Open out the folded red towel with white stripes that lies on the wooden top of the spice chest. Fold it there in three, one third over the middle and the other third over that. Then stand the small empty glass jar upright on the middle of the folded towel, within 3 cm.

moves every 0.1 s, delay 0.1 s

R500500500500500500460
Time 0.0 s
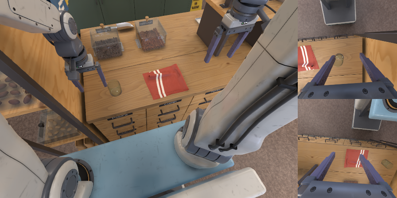C558 R562585342500600500404500471080e537499277 L446612331500600500404500472080e447503273

R496504502500500500460
R489511505500501500460
R479522510500502500483
R468532515500503500500
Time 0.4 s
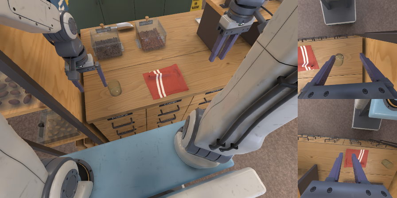C558 R560587343500600500404500472024e537499277 L446612331500600500404500472080e447503273

R460540519500503500500
R455545521500503500500
R453548522500503500500
R453549523500504501500
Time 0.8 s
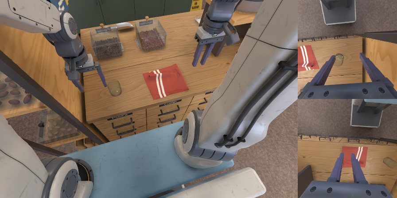C558 R547600349501600499403501475024e538500285 L446612331500600500404500472080e447503273

R452549523501504501500
R452549523501504501500
R452549522501504500500
R452549523500504500500
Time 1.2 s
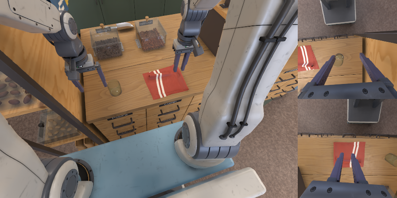C558 R532616357500600500402500479024e535503300 L446612331500600500404500472080e447503273

R452549523500504501500
R452549523500504501500
R453548522501504501500
R455546521
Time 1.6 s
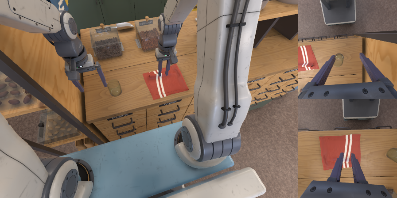C558 R516632364500600499401500484024e528511316 L446612331500600500404500472080e447503273

R462539518501503500500
R470530514
R481519510
R490510505
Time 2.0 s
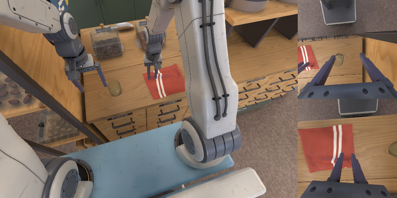C558 R505644370501600500401501487024e519521327 L446612331500600500404500472080e447503273

R496504502
hold
hold
R501501501
R504507503500500501500
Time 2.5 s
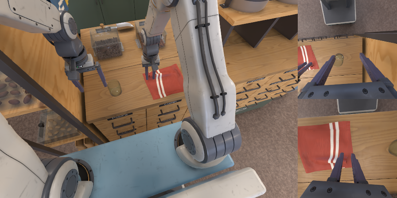C558 R503646371500600500401500487024e517523329 L446612331500600500404500472080e447503273

R506515505
R507520506
R505522504
R503522502
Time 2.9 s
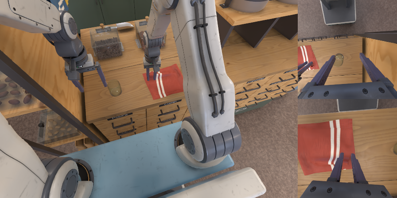C558 R504650373500600500401500487024e518526332 L446612331500600500404500472080e447503273

R501520501
R500514501
hold
R500502500
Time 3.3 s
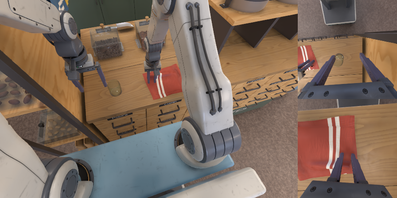C558 R505656373500600500401500487024e517530335 L446612331500600500404500472080e447503273

hold
hold
hold
R500501500
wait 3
R500500500500500500490
R500500500500500500490
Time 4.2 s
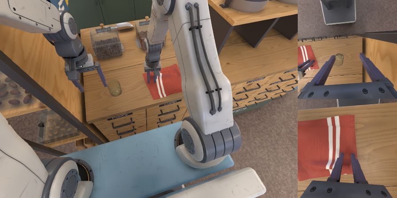C558 R505656373500600500401500487024e517531336 L446612331500600500404500472080e447503273

R500500500500500500493
R500501500500500500493
hold
R500501500500500500495
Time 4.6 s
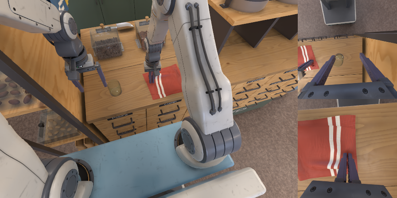C558 R505656373500600500401500487004e517531336 L446612331500600500404500472080e447503273

hold
hold
R500500500
R500499500
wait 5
R503494501
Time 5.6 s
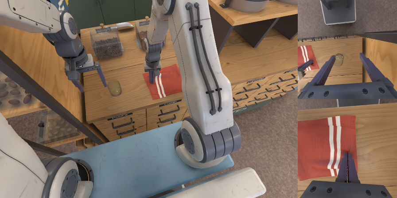C558 R505656373500600500401500487002e517530336 L446612331500600500404500472080e447503273

R506490502
R509486502
R508487502
R506491501
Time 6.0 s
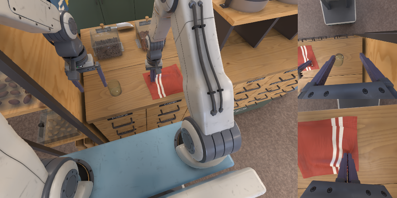C558 R507653374499600500401499487002e518529335 L446612331500600500404500472080e447503273

hold
hold
hold
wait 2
R509497503500499500500
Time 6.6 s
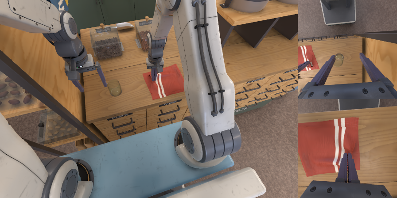C558 R508652374500600500401500487002e520527334 L446612331500600500404500472080e447503273

R520495506500498500500
R531493509500497500500
R538493510500496499500
R545493511500495499500
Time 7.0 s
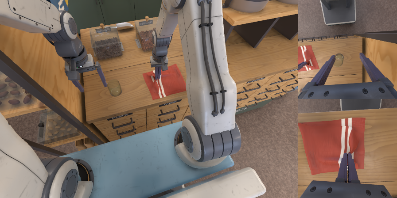C558 R514650376499600500401499485002e523527334 L446612331500600500404500472080e447503273

R550492512500494499500
R553492514500494500500
R554493514500494500500
R555495514500494500500
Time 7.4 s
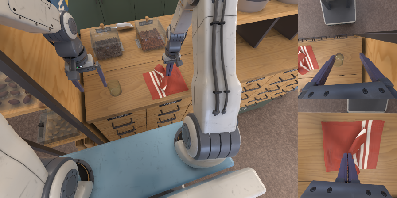C558 R530648380500600500402500478002e532526335 L446612331500600500404500472080e447503273

R555496514500494499500
R555497514500493499500
R555498514500494499500
R555498514500495500500
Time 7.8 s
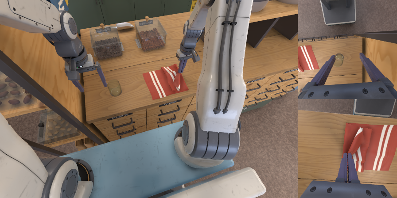C558 R548646384500600500404500472002e542527336 L446612331500600500404500472080e447503273

R555499514
R555501514
R555503514
R555506514
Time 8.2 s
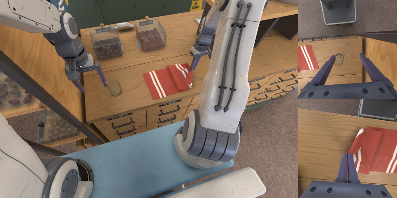C558 R566646389499600500405499468002e552531337 L446612331500600500404500472080e447503273

R554509514
R552514514
R549517513
R544517511
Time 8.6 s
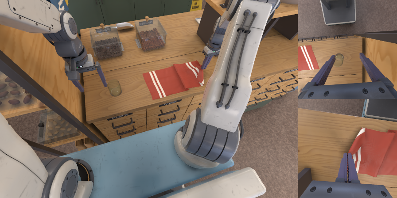C558 R583649393499600499405499468002e561539340 L446612331500600500404500472080e447503273

R538514510
R532510508
R527507507
R518504505
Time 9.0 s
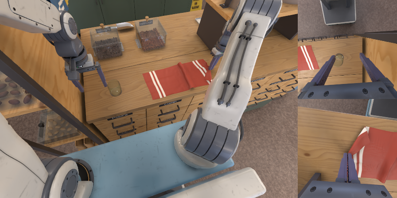C558 R595654396500600499405499468002e569548342 L446612331500600500404500472080e447503273

hold
hold
hold
R500500500
hold
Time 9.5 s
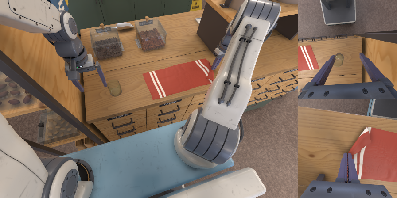C558 R599655397500600500405500468002e571552342 L446612331500600500404500472080e447503273

R498500499500500500514
R496501496
R496502492
R498502486
R504501480
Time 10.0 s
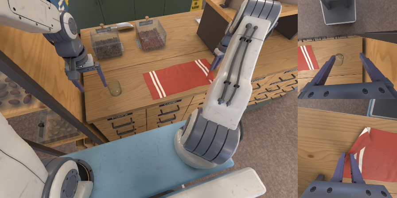C558 R598655396500600500405500469016e571551342 L446612331500600500404500472080e447503273

R511500474
R519500469
R525500467
R528500466
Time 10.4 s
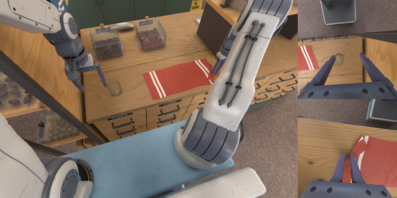C558 R601655389500600500405500468016e573546339 L446612331500600500404500472080e447503273

R530499467
R526493471
R518482480
R504476499
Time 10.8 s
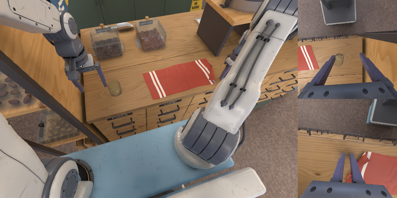C558 R610655378500600500405500468016e578543333 L446612331500600500404500472080e447503273

R489478523
R477484543
R472489553
R473491550
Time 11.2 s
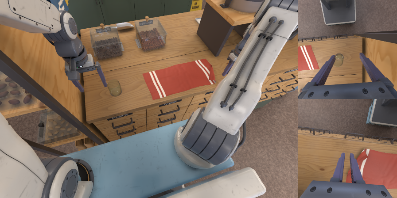C558 R609648382500600500405500468016e576541333 L446612331500600500404500472080e447503273

R478494540
R485496527
R492498515
hold
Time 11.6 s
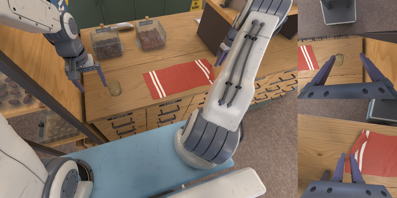C558 R601646396500600499405500468016e571547340 L446612331500600500404500472080e447503273

hold
hold
hold
R493501493500500500508
R485503485
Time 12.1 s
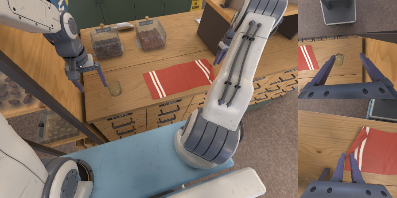C558 R600646398500600500405500468016e571548341 L446612331500600500404500472080e447503273

R473506475
R464509467
R461513464
R465517465
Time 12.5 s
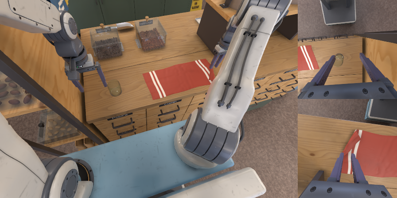C558 R593647392500600500405500468024e568541338 L446612331500600500404500472080e447503273

R482520472500500500500
R500520479
R520515487
R533509491
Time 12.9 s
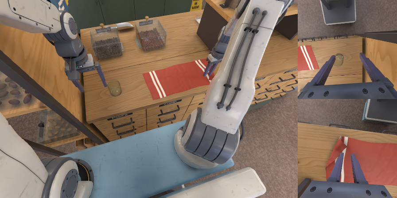C558 R586653382500600500405500468024e565536336 L446612331500600500404500472080e447503273

R540504494
R544502495
R544500496
R544499496
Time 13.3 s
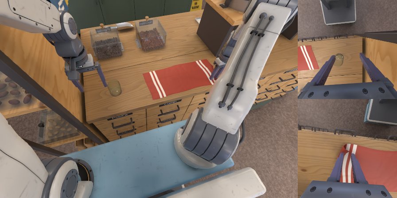C558 R597656380500600500405500468024e572539335 L446612331500600500404500472080e447503273

R540492498
R533485503
R514481517
R494481532
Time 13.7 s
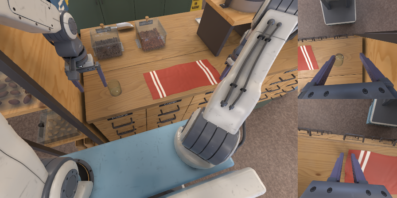C558 R610654379500600500405500468024e578543333 L446612331500600500404500472080e447503273

R477483543
R471485545
R474487539
R480490530
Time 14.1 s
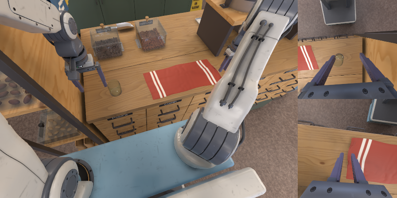C558 R607648390500600500405500468024e575545337 L446612331500600500404500472080e447503273

R488494518
hold
hold
R499500501
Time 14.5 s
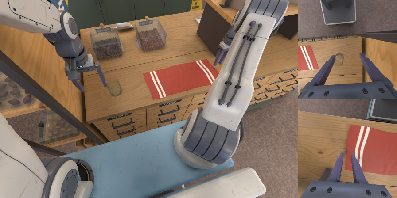C558 R602646398500600500405500468024e571548340 L446612331500600500404500472080e447503273

hold
hold
R497506499
R494513498500499500500
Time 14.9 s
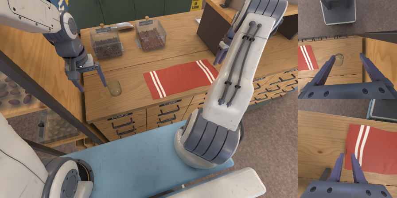C558 R601646398500600500405500468024e571548341 L446612331500600500404500472080e447503273

R490520497
R489522498500498500500
R493521499
R498518500
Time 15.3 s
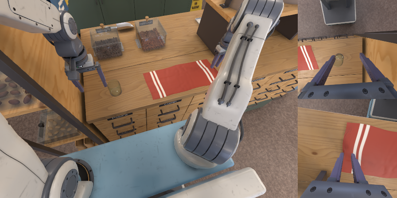C558 R598652398500600500406500467024e571549342 L446612331500600500404500472080e447503273

R502514501
R504512501
hold
hold
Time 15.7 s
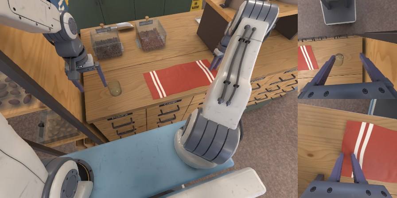C558 R599656398500600500406500467024e571553343 L446612331500600500404500472080e447503273

R501501500
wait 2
R500501500500500500490
R500501500500500500490
R500501500500500500493
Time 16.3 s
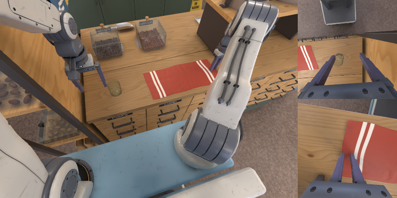C558 R599657398500600500406500467014e571553343 L446612331500600500404500472080e447503273

R500501500500500500493
R500501500500500500495
hold
hold
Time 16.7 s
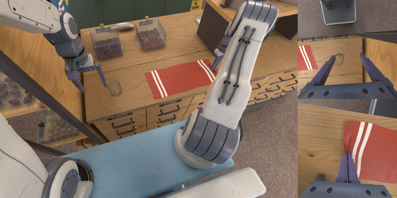C558 R599657398500600500406500467002e571553343 L446612331500600500404500472080e447503273

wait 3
R495494498
R489487496
R479483494500501500500
R471483491
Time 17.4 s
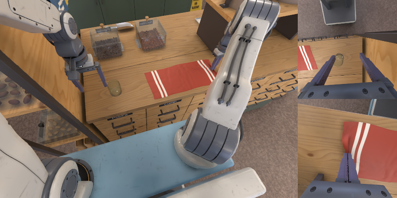C558 R597654397500600500406500467002e571551342 L446612331500600500404500472080e447503273

R464487489500502501500
R459490487
R455493486499502501500
R453494486499502500500
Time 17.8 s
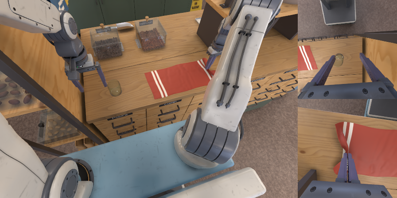C558 R586650394500600500405500468002e565542341 L446612331500600500404500472080e447503273

R451495485499502500500
R451495485500502500500
R450499485500502500500
R451503485500502500500
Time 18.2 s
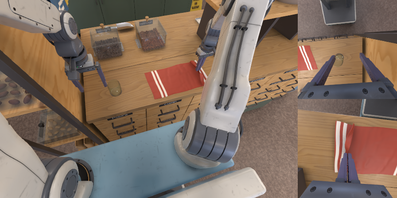C558 R570649390500600500404500470002e556535339 L446612331500600500404500472080e447503273

R453509485500502500500
R457513486500502501500
R462513488
R466511490
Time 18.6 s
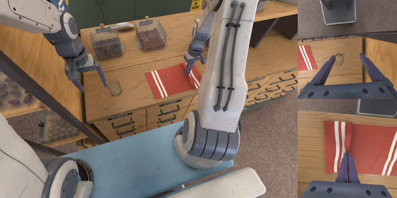C558 R555652385500600500404500473002e548532338 L446612331500600500404500472080e447503273

R471508491500501500500
R476506493
R484504495
hold
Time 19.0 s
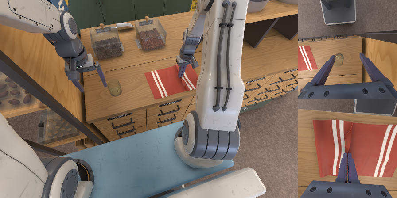C558 R546654382500600500404500474002e543531339 L446612331500600500404500472080e447503273

hold
R499500499
hold
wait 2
R498500499500500500528
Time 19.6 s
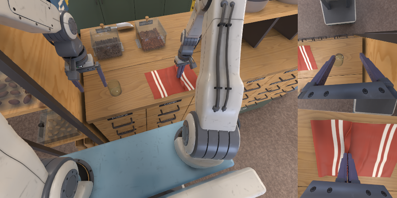C558 R545655382500600500404500474002e541531339 L446612331500600500404500472080e447503273

R494499498
R487499496
R480499494
R472499492
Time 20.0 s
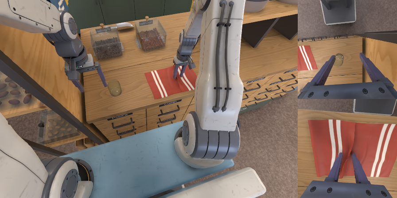C558 R542655381500600500404500474030e540531339 L446612331500600500404500472080e447503273

R465497490
R458490487
R453483485
R448479482
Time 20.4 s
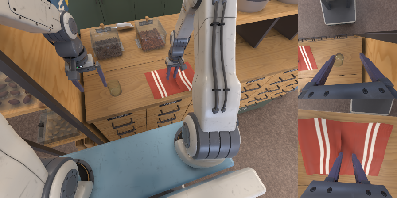C558 R531653378500600500404500474030e534529337 L446612331500600500404500472080e447503273

R444479481500499500500
R443484481500498501500
R446489482499497501500
R456494485
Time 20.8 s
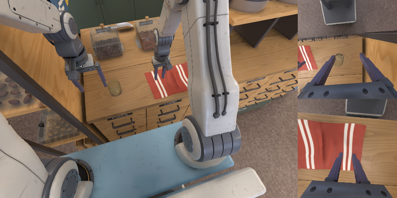C558 R513647372500600501404501472030e524523331 L446612331500600500404500472080e447503273

R467497488499498500500
R480498493
hold
hold
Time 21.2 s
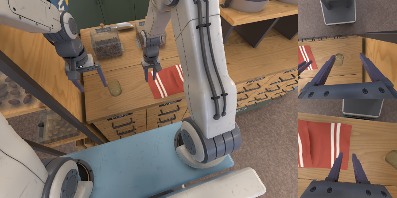C558 R503646368501600500404500470030e517522328 L446612331500600500404500472080e447503273

R499500500
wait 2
R504506501500500500494
R507513502
R511519503
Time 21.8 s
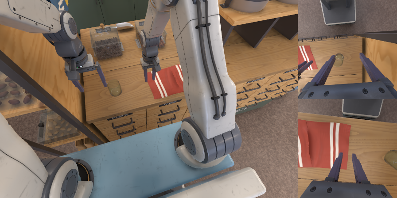C558 R502646368500600500405500470030e517523328 L446612331500600500404500472080e447503273

R512522503
R509520502
R504518500
R498515499
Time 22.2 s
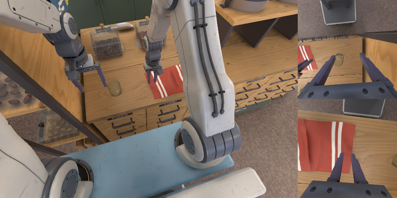C558 R506652369500600499404500470024e518526332 L446612331500600500404500472080e447503273

R496512498
R496508499
hold
hold
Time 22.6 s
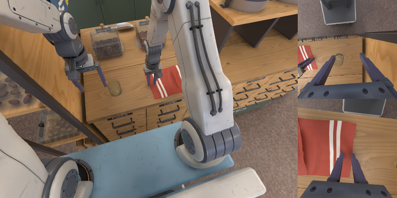C558 R505657369500600500405500470024e516529334 L446612331500600500404500472080e447503273

hold
R500501500500500500490
R500501500500500500490
R500501500500500500493
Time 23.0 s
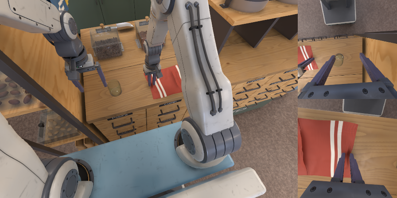C558 R505657369500600500405500470014e516529335 L446612331500600500404500472080e447503273

R500501500500500500493
hold
R500501499500500500495
hold
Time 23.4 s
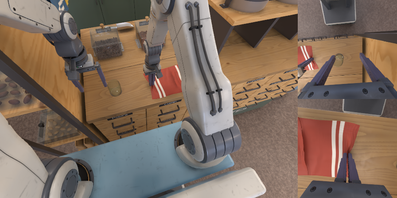C558 R505657369500600500405500470002e516529335 L446612331500600500404500472080e447503273

hold
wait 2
R505493501
R511486503
R522482507
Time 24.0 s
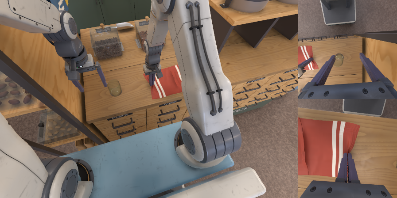C558 R505656369500600500405500470002e516529334 L446612331500600500404500472080e447503273

R530483509
R538487512
R543491513
R547493514
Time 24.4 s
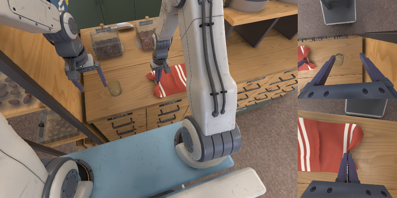C558 R515651372500600500405500470002e523526333 L446612331500600500404500472080e447503273

R550494515500501500500
R551495515
R552496516
R552498516
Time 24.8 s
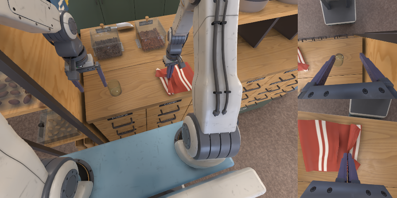C558 R531649377499600500404499471002e532525334 L446612331500600500404500472080e447503273

R552502516
R549507515500501499500
R546512514
R541513512
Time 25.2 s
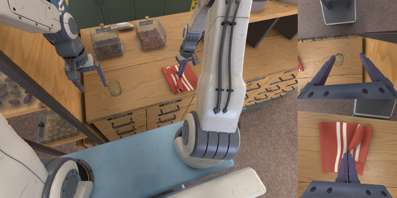C558 R547650382500600499404499471002e542528336 L446612331500600500404500472080e447503273

R537512511
R531509509
R526506508501500500500
R517504505
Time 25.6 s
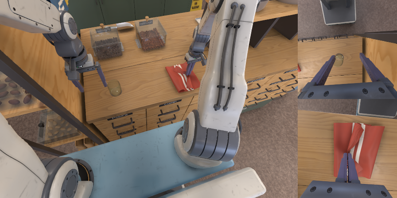C558 R559653385500600499404500472002e549533339 L446612331500600500404500472080e447503273

hold
hold
hold
hold
R500496500500500500528
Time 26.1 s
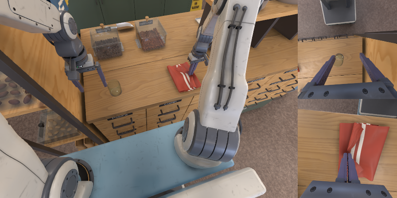C558 R562654386500600500404500472002e552535340 L446612331500600500404500472080e447503273

R500490500
R500482500
R499476497500501500500
R499477486500504500500
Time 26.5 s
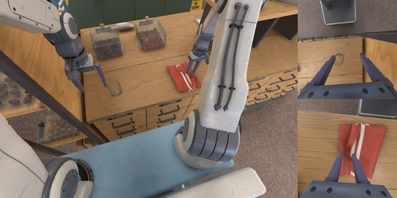C558 R562651386500600500404500472030e552533339 L446612331500600500404500472080e447503273

R499481472500507500500
R499489460500510500500
R499496456500512500500
R499501460499511500500
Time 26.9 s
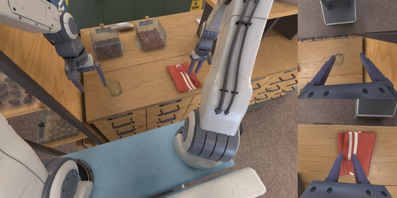C558 R562645378500600501402500479030e551526333 L446612331500600500404500472080e447503273

R499502469499509500500
R500501481
R500500490
hold
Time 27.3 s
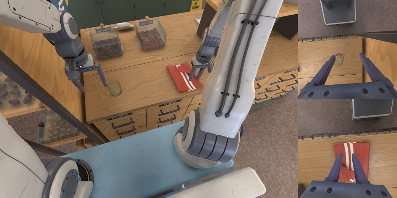C558 R562645368500600500401500489030e551521328 L446612331500600500404500472080e447503273

hold
hold
R505505504500495500494
R509509507500491500500
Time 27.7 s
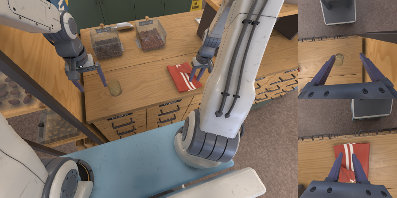C558 R562646368500600500401500489029e551521328 L446612331500600500404500472080e447503273

R513514510500487500500
R513517510500486500500
R510518508500489500500
R507519505
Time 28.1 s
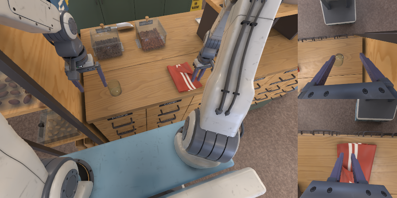C558 R565650371500600500403500475024e554525331 L446612331500600500404500472080e447503273

R504518502
R502516501
R501511501
hold
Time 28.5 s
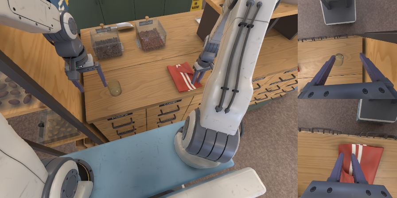C558 R567656371500600500404500472024e556529335 L446612331500600500404500472080e447503273

hold
hold
R499501500500500500490
R499501500500500500490
R499501500500500500493
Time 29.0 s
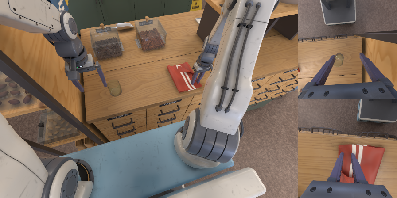C558 R567656372500600500404500472015e556530335 L446612331500600500404500472080e447503273

R499501499500500500493
hold
R500501499500500500495
hold
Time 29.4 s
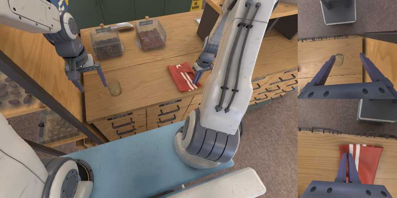C558 R567656372500600500404500472004e556530335 L446612331500600500404500472080e447503273

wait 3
R499500499
hold
hold
R500500500
hold
hold
R499491500
R497481500
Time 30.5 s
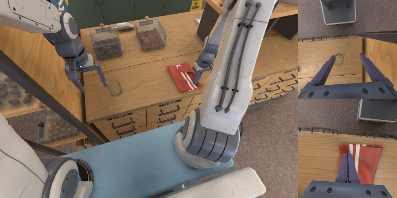C558 R567656372500600500404500472002e556530335 L446612331500600500404500472080e447503273

R493471498
R488465497
R482462495
R476462493
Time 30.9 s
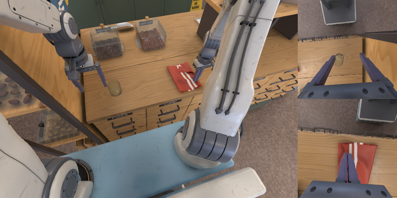C558 R565649371500600500404500472002e553525331 L446612331500600500404500472080e447503273

R470465491
R465469489
R461476488
R459482487
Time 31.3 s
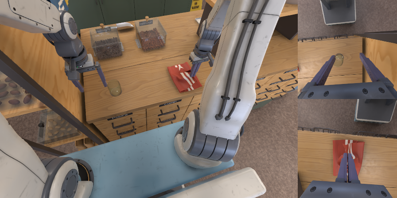C558 R556637369500600500404501472002e547516323 L446612331500600500404500472080e447503273

R463488489
R470492491
R481495494
hold
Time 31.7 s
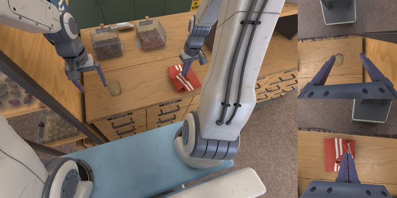C558 R544632365501600500404501472002e540512318 L446612331500600500404500472080e447503273

hold
hold
hold
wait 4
R491503497
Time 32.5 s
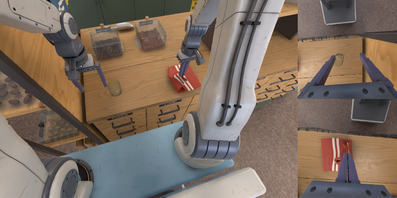C558 R542632364500600500404500472002e539511317 L446612331500600500404500472080e447503273

R481506494
R470510491
R463514489
R460519487
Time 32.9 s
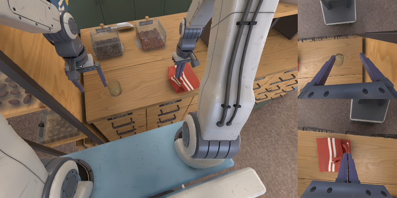C558 R536634363500600500404500472002e537512318 L446612331500600500404500472080e447503273

R461524487
R463529488
R466533490
R470534491
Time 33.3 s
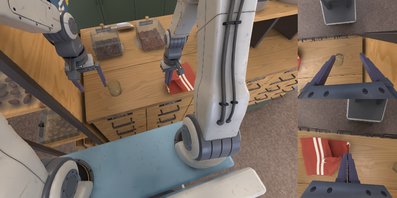C558 R523642359501600500404500472002e530514321 L446612331500600500404500472080e447503273

R475533492
R481528494
R485523495
R491515497
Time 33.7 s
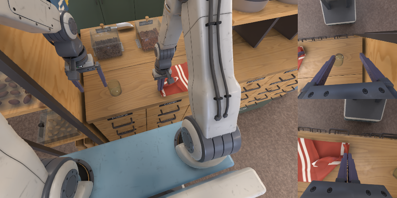C558 R515652356500600500404500472002e523520327 L446612331500600500404500472080e447503273

hold
hold
hold
hold
R497500499500500500528
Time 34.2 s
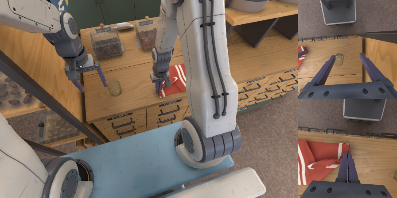C558 R513655356500600500404500472002e521523330 L446612331500600500404500472080e447503273

R494501498
R487501495
R480500492
R475494491500503500500
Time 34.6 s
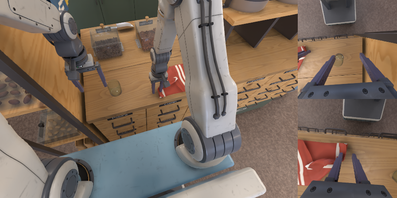C558 R511655355500600500404500472030e520523330 L446612331500600500404500472080e447503273

R476487492500507500500
R487479500500515500500
R502475510500524500500
R517480521500533500500
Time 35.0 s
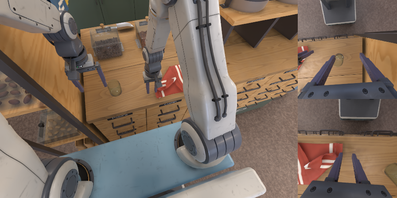C558 R505651353500600500402500482030e516521326 L446612331500600500404500472080e447503273

R527487529500539500500
R533494534500542500500
R535497537500544500500
R536498537500544500500
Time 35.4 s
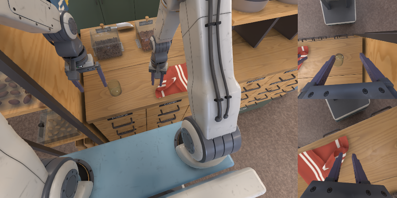C558 R513646362500600500403500524030e521519326 L446612331500600500404500472080e447503273

R536498537500544500500
R535498536500542500500
R532499533500539500500
R526499527500532500500
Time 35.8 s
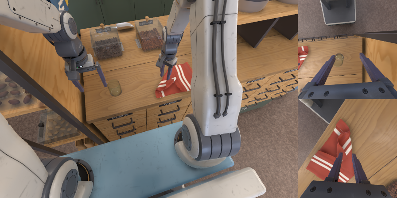C558 R524646374500600500426500567030e529522331 L446612331500600500404500472080e447503273

R519499520500524500500
R512499512501514500500
hold
R502500502
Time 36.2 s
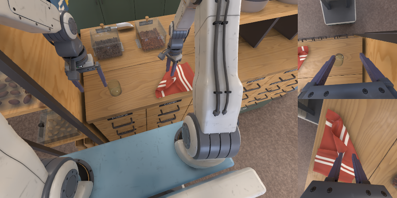C558 R530646381499600500445500584030e533525334 L446612331500600500404500472080e447503273

R501500501500501499500
R500500500
hold
R500500500500500500500
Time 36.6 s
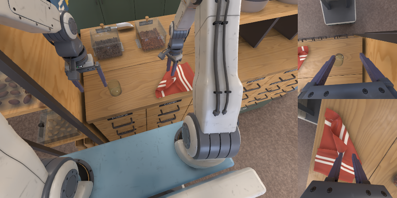C558 R531646381500600500447500585030e533525334 L446612331500600500404500472080e447503273

R498504497501502501500
R495511493501507501500
R494517490501509501500
R494521491501509501500
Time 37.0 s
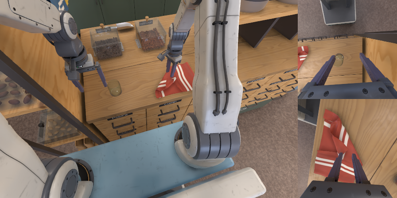C558 R530648380499600501450499587030e533526334 L446612331500600500404500472080e447503273

R496522493
R497522496501503500500
R499518498
hold
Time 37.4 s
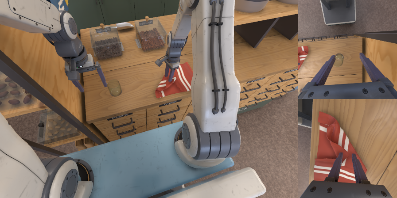C558 R529655378499600502456498590030e532528337 L446612331500600500404500472080e447503273

R500505500
hold
hold
R500501500500500500490
R500501500500500500490
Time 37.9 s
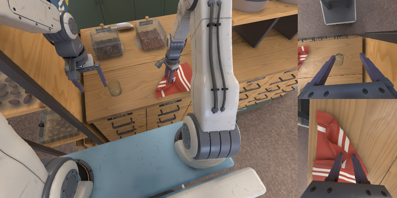C558 R528656378499600502456498590030e532530338 L446612331500600500404500472080e447503273

R500501500500500500490
R500501500500500500490
R500501500500500500491
R500501500500500500495
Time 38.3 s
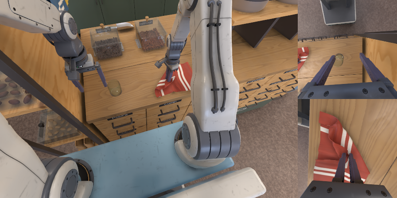C558 R529656378499600502456498590010e532530338 L446612331500600500404500472080e447503273

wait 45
R500500501
R500499501
hold
hold
hold
R496493501500498500500
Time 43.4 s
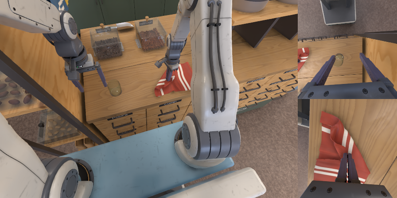C558 R529656378499600501456498590003e532530338 L446612331500600500404500472080e447503273

R491487502499496499500
R486483504498492499500
R482484506499488499500
R476486508499484500500
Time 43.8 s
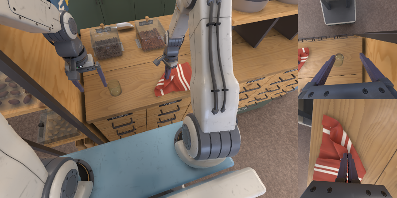C558 R526652379500600500451500587003e530529337 L446612331500600500404500472080e447503273

R470487509500481500500
R465491511500479500500
R463495511500478500500
R464500511500479500500
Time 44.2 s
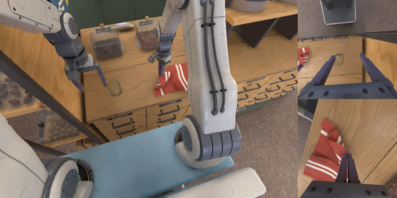C558 R516649382500600500434500575003e526528336 L446612331500600500404500472080e447503273

R466503511500480501500
R470506509500484501500
R474508509500487501500
R476511507500489500500
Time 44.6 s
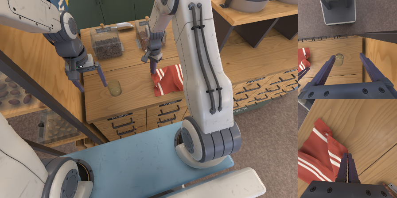C558 R505650385500600500420500560003e520531337 L446612331500600500404500472080e447503273

R478512507500491500500
R479512507500492500500
R481511507500493500500
R487507504500495500500
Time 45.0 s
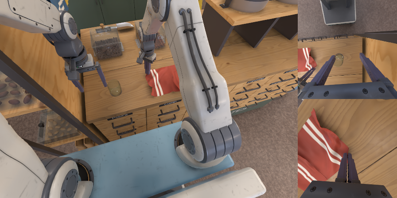C558 R498653387500600500414500551003e515536339 L446612331500600500404500472080e447503273

R493504502
hold
hold
hold
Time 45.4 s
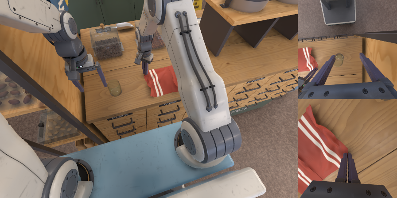C558 R496655388500600500412500548003e513538340 L446612331500600500404500472080e447503273

hold
hold
R498497501500500500521
R496492502
R495484502
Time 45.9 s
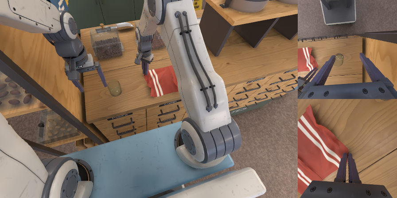C558 R496655388500600500412500548021e513538340 L446612331500600500404500472080e447503273

R498477501500499500500
R513477495500492500500
R530483487500484500500
R547490479500478500500
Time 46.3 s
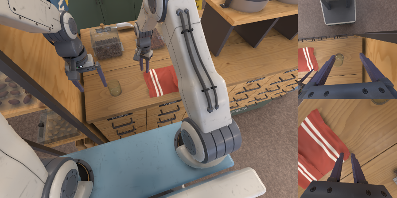C558 R495649389500600500411500546024e514535338 L446612331500600500404500472080e447503273

R556495475500475500500
R561497473500473500500
R562498472500473500500
R563499471500472500500
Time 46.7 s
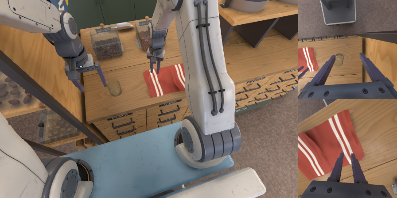C558 R512646381500600500402500522024e523527334 L446612331500600500404500472080e447503273

R562499471500473500500
R559499473500474499500
R553499475500476499500
R543499480500480499500
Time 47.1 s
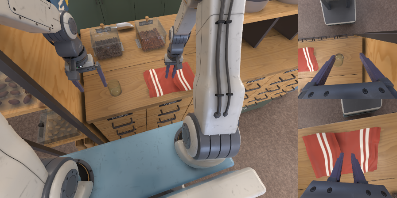C558 R532646372499600500400499492024e534522331 L446612331500600500404500472080e447503273

R532500485499485499500
R519499492500491500500
hold
R504500498
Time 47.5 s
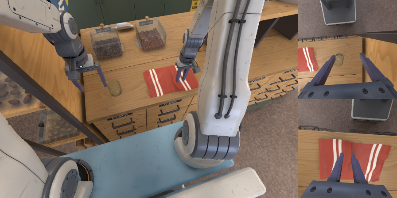C558 R544646367500600500404500473024e541520328 L446612331500600500404500472080e447503273

R501500499
hold
hold
R501507500500501499500
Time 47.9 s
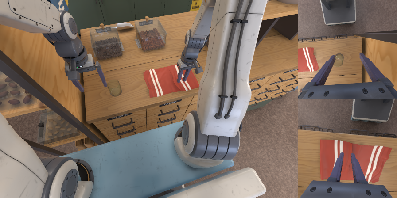C558 R545646366500600500404500472024e541519328 L446612331500600500404500472080e447503273

R503514500500502499500
R504520500500503500500
R504520500500503500500
R501518500
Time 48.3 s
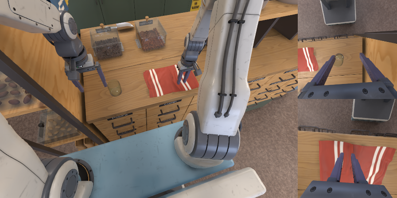C558 R545650366500600500403500474024e542521330 L446612331500600500404500472080e447503273

R498516500
R496514499
R495512499
R496508498
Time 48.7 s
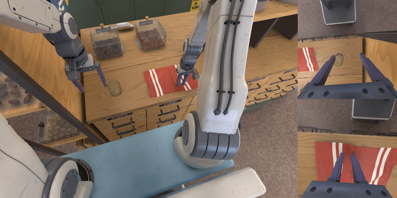C558 R545655366500600500403500475024e542525334 L446612331500600500404500472080e447503273

R498504499
hold
hold
R500501499500500500490
R500501499500500500490
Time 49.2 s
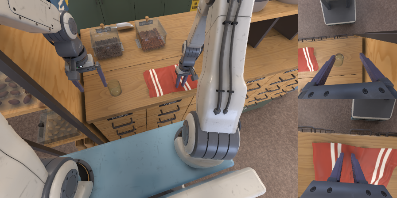C558 R544656366500600500403500475023e542526335 L446612331500600500404500472080e447503273

R500501499499500500490
R500501500499500500493
R500501500500500500494
hold
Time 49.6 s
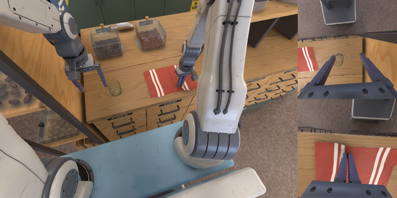C558 R544656366500600500403500475004e542526335 L446612331500600500404500472080e447503273

hold
hold
hold
hold
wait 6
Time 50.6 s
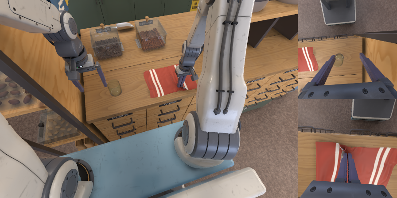C558 R544656366500600500403500475002e542526335 L446612331500600500404500472080e447503273

hold
hold
hold
hold
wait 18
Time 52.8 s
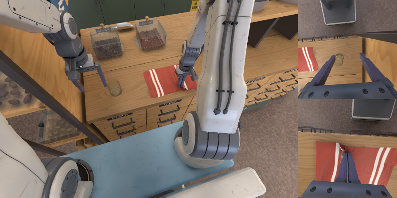C558 R544656366500600500403500475002e542526335 L446612331500600500404500472080e447503273

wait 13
R500500500
hold
hold
R500496500500500500522
R500490500
R500481500
R497474500
R484475501
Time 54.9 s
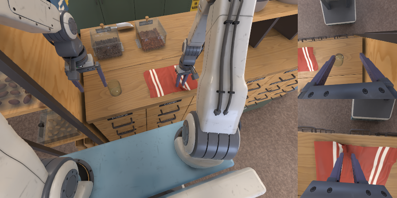C558 R544654366500600500403500475024e541524333 L446612331500600500404500472080e447503273

R468479502
R451487503499501500500
R441493504
R435496505
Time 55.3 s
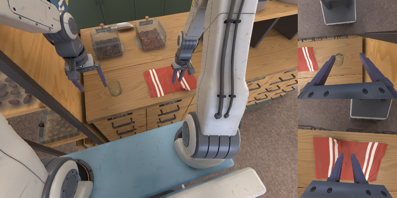C558 R536647367500600500403500475024e536520329 L446612331500600500404500472080e447503273

R433498505
R435499504500501501500
R441499504
R452499503
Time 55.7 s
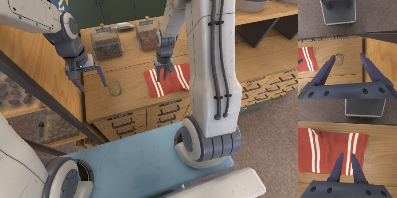C558 R515646368501600500403501476024e524521329 L446612331500600500404500472080e447503273

R464499502
R479500501
hold
R497500500
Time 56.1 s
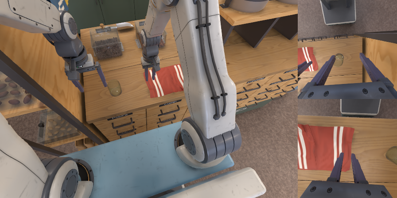C558 R502645369500600500403500477024e517523328 L446612331500600500404500472080e447503273

hold
hold
hold
R502506501
R505513502
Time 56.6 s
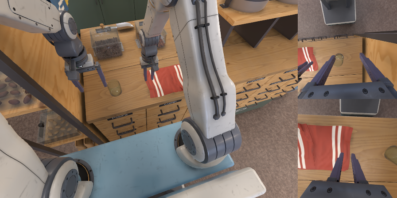C558 R501645369500600500403500477024e516523328 L446612331500600500404500472080e447503273

R507520503
R508523504
R505521503
R501518502
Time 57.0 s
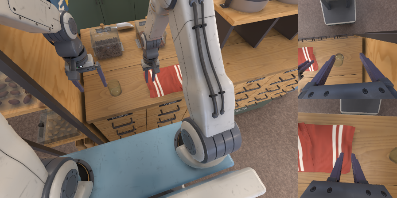C558 R503651370500600500403500477024e516526332 L446612331500600500404500472080e447503273

R497514500
R495511499
R496508498
hold
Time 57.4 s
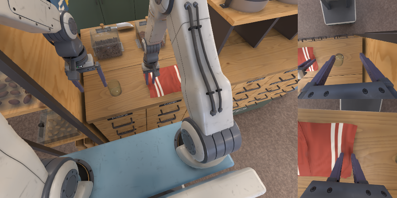C558 R502656370500600500403500477024e515530334 L446612331500600500404500472080e447503273

hold
hold
R500501500500500500490
R500501500500500500490
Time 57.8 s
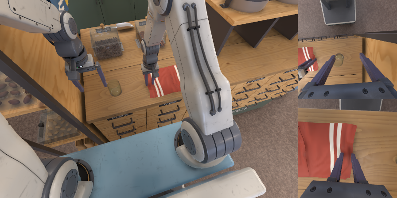C558 R502657370500600500403500477024e515530335 L446612331500600500404500472080e447503273

R500501500500500500493
R500501500500500500493
R500501500500500500495
hold
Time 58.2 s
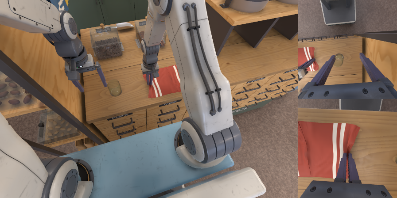C558 R502657370500600500403500477005e515530335 L446612331500600500404500472080e447503273

hold
hold
R505493501
R512486503
R522481506
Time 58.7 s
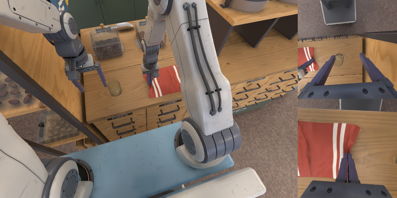C558 R502656370500600500403500477002e515530335 L446612331500600500404500472080e447503273

R531482508
R538486511
R543489512
R547489513500499499500
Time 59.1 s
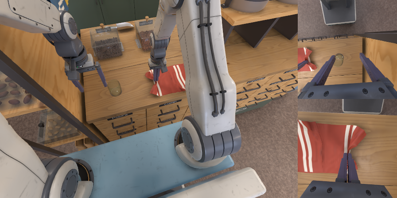C558 R512650373499600500403499477002e521526333 L446612331500600500404500472080e447503273

R550489514
R552488515
R552489514
R552492514
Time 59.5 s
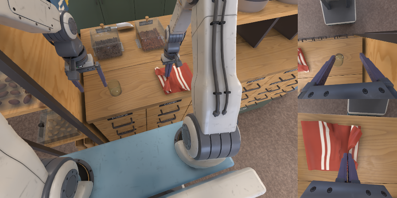C558 R528647378500600500403500476002e531525333 L446612331500600500404500472080e447503273

R551497514
R549504514
R545511513
R539516511500499500500
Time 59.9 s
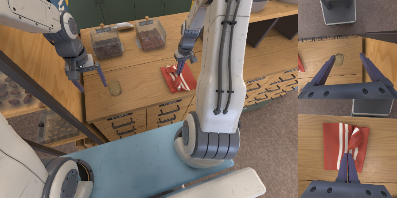C558 R545646382500600500403500476002e540526335 L446612331500600500404500472080e447503273

R533519509
R527518507
R521516506
R513511504
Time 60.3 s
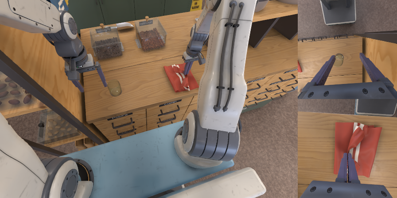C558 R555652385500600499403500475002e547531338 L446612331500600500404500472080e447503273

R507506502
hold
hold
hold
R497496500500500500516
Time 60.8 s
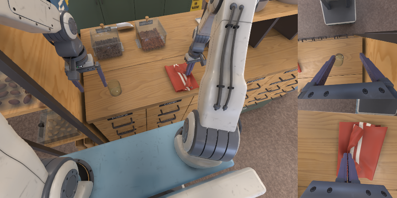C558 R558654386500600500403500475002e549534340 L446612331500600500404500472080e447503273

R493492500
R483488501
R474488503
R464493506
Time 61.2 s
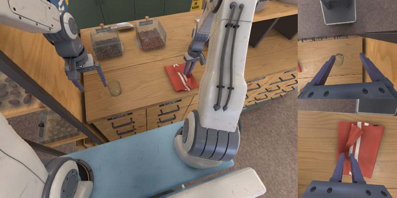C558 R556652386500600500403500475018e548532339 L446612331500600500404500472080e447503273

R459500508
R458506511
R463510514
R483511520
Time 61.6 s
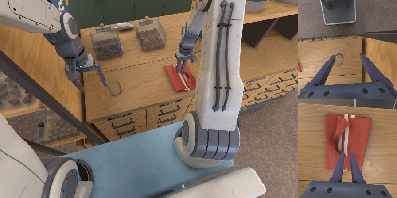C558 R544651388500600500403500475018e541532340 L446612331500600500404500472080e447503273

R505510524
R522507528
R530503530
R533501530
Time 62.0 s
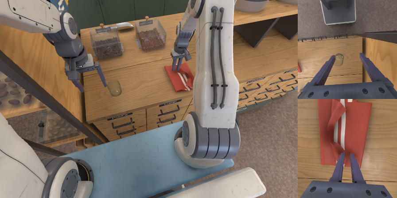C558 R542654395500600499403500475018e540538344 L446612331500600500404500472080e447503273

R533499530
R534496529
R532492526
R525484513
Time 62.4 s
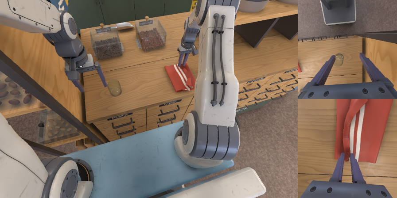C558 R552654405500600499403500475018e546546348 L446612331500600500404500472080e447503273

R516478497
R501478474
R489483456
R481488446
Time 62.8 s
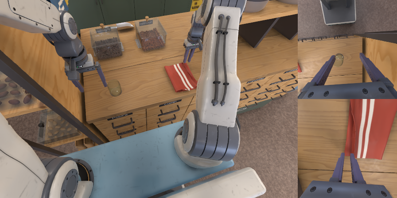C558 R559649406500600500403500475018e549544346 L446612331500600500404500472080e447503273

R479490445
R482493453
R486495464
R491497478
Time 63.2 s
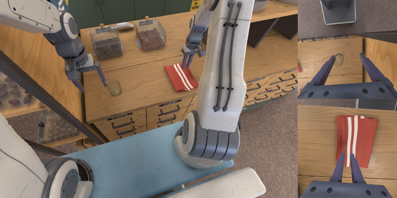C558 R553645389500600500403500475018e545530337 L446612331500600500404500472080e447503273

hold
R498499496
hold
R500500499
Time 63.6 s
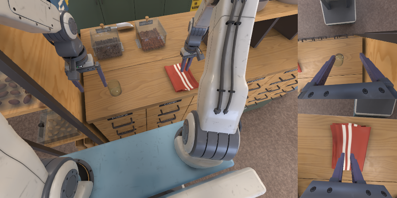C558 R550644384500600500403500475018e544526335 L446612331500600500404500472080e447503273

hold
R495499498499502500540
R485497496498504500540
R469495493495508501540
R453493489493512501526
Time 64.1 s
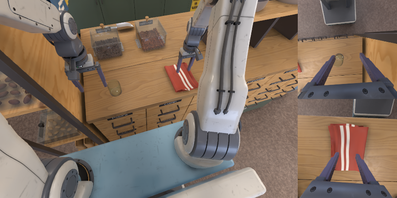C558 R548644383500600498403500477058e543526335 L446612331500600500404500472080e447503273

R441491486491516502500
R433489484490518502500
R430488483489518502500
R428488482488519502500
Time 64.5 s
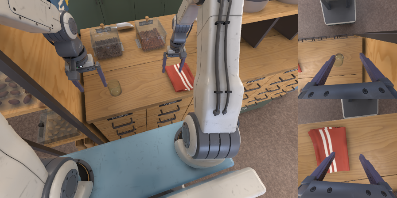C558 R529641379497599489400496495080e535526334 L446612331500600500404500472080e447503273

R427488481488519502500
R427488482488519502500
R427487482488519503500
R427487482488519503500
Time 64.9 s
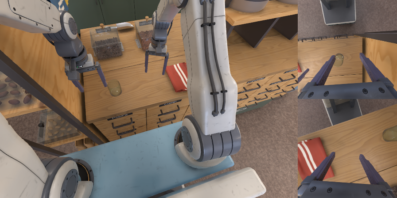C558 R506637373492597477401496516080e524526334 L446612331500600500404500472080e447503273

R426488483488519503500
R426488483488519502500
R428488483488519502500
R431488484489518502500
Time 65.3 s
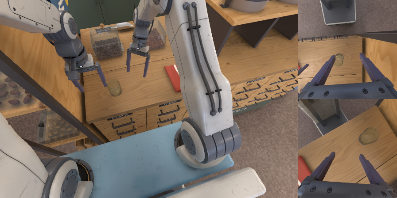C558 R482633368484593467407497538080e515529334 L446612331500600500404500472080e447503273

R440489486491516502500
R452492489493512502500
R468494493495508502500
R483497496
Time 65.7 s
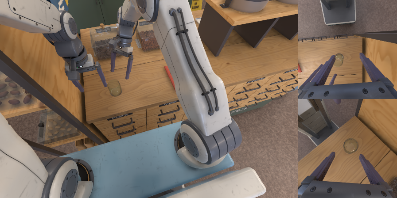C558 R463630363476589462415500553080e507532333 L446612331500600500404500472080e447503273

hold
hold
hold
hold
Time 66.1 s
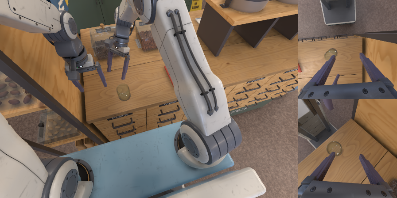C558 R460629363474588461416500555080e505533333 L446612331500600500404500472080e447503273

hold
hold
R508502495
R517504489
R528508482
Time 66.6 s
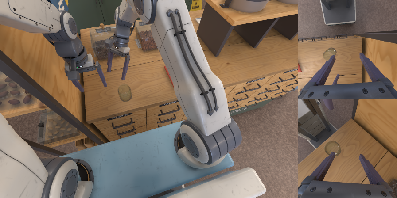C558 R460630362474588461416500555080e505533333 L446612331500600500404500472080e447503273

R533512477
R525520476
R512528478
R499534480
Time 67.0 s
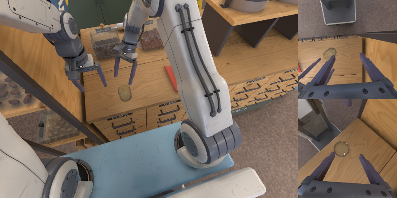C558 R469633356474588461417500555080e510529331 L446612331500600500404500472080e447503273

R493537482
R491533484
R492527488
R495517492500501500500
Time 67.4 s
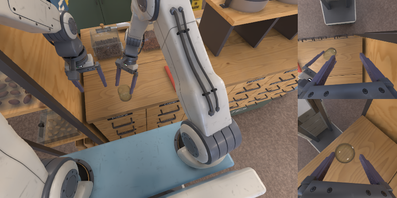C558 R468644350474588461416500555080e506532333 L446612331500600500404500472080e447503273

hold
hold
hold
hold
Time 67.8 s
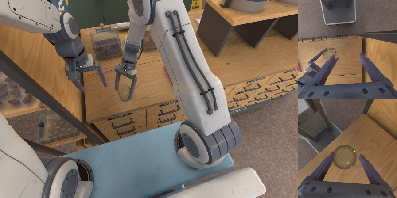C558 R467649348474588461417500555080e505534334 L446612331500600500404500472080e447503273

R502500496500500500476
R504500493
R504500494
hold
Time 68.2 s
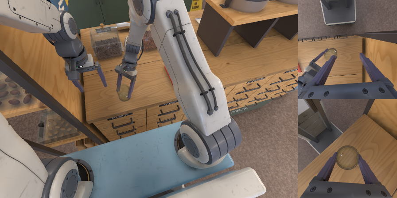C558 R468649347474588461417500556061e505534333 L446612331500600500404500472080e447503273

hold
R501500499
R501500499500500500490
hold
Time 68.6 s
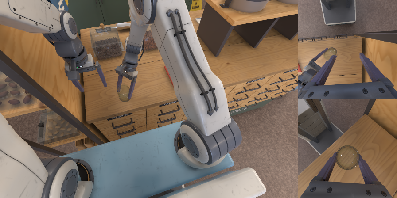C558 R468649346474588461417500556061e505533333 L446612331500600500404500472080e447503273

hold
R500500500
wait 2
R500490500
R502481501
R515475507
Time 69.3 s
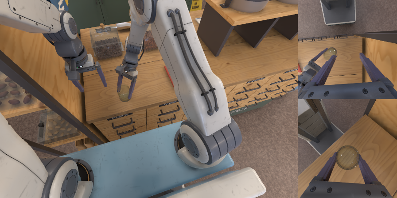C558 R468648346474588461417500556061e505533333 L446612331500600500404500472080e447503273

R530476514
R546483521
R557491526
R562496528
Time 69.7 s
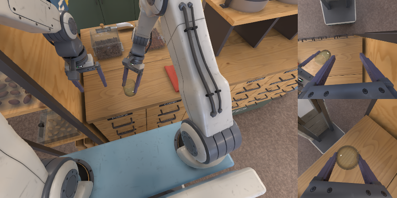C558 R478641351473588461417500556061e511528332 L446612331500600500404500472080e447503273

R565499530
R565499529
R566500529
R565500529
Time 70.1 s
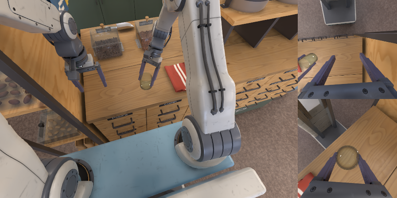C558 R499640360473588461417500556061e523529336 L446612331500600500404500472080e447503273

R565499530
R565500529
R566499529
R565500529
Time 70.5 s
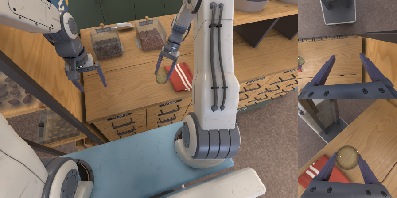C558 R520640370473588461417500556061e535533341 L446612331500600500404500472080e447503273

R564500529
R559503526
R551507522
R535515515
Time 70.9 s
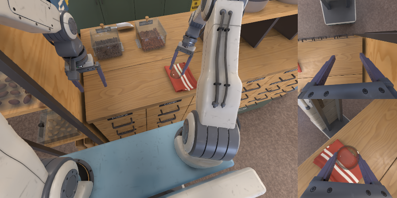C558 R540640379473588461417500556061e547540344 L446612331500600500404500472080e447503273

R519521509
R507521503
R502517501
hold
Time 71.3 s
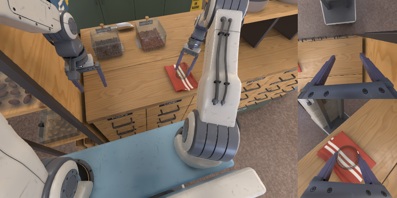C558 R547647382474588461417500556061e552548348 L446612331500600500404500472080e447503273

hold
hold
hold
R500501500500500500519
hold
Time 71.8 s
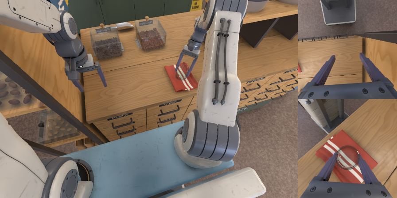C558 R547648382474588461417500556061e552549348 L446612331500600500404500472080e447503273

hold
hold
R501495502
R504486506
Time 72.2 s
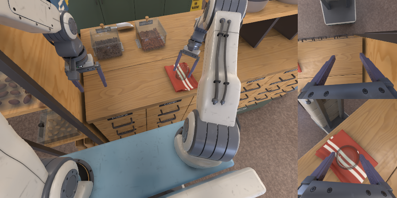C558 R547648382474588461417500556080e552550348 L446612331500600500404500472080e447503273

R507473512
R511460517
R513449520
R513440518
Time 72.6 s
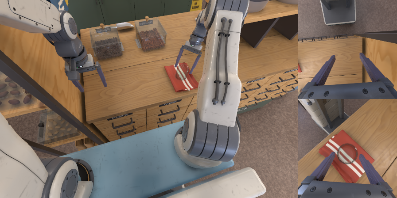C558 R549642385474588461417500556080e553548348 L446612331500600500404500472080e447503273

R512436515
R510436511
R508444508
R505456505
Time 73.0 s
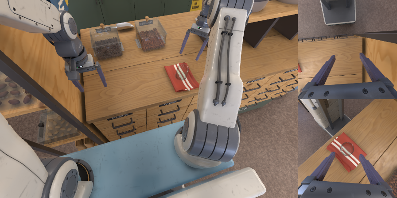C558 R553622390474588461417500556080e554546346 L446612331500600500404500472080e447503273

R503470503
hold
hold
hold
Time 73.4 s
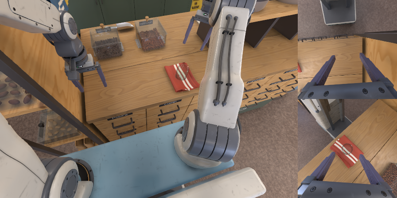C558 R554610392474588461417500556080e554545346 L446612331500600500404500472080e447503273

hold
hold
hold
hold
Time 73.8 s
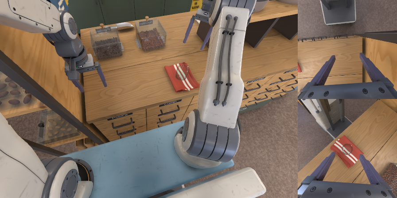C558 R554610392474588461417500556080e554545346 L446612331500600500404500472080e447503273

hold
hold
hold
hold
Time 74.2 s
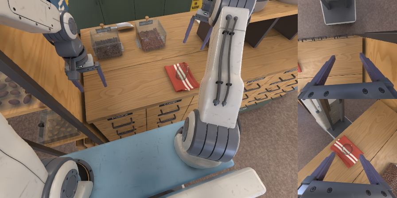C558 R554610392474588461417500556080e554545346 L446612331500600500404500472080e447503273

done
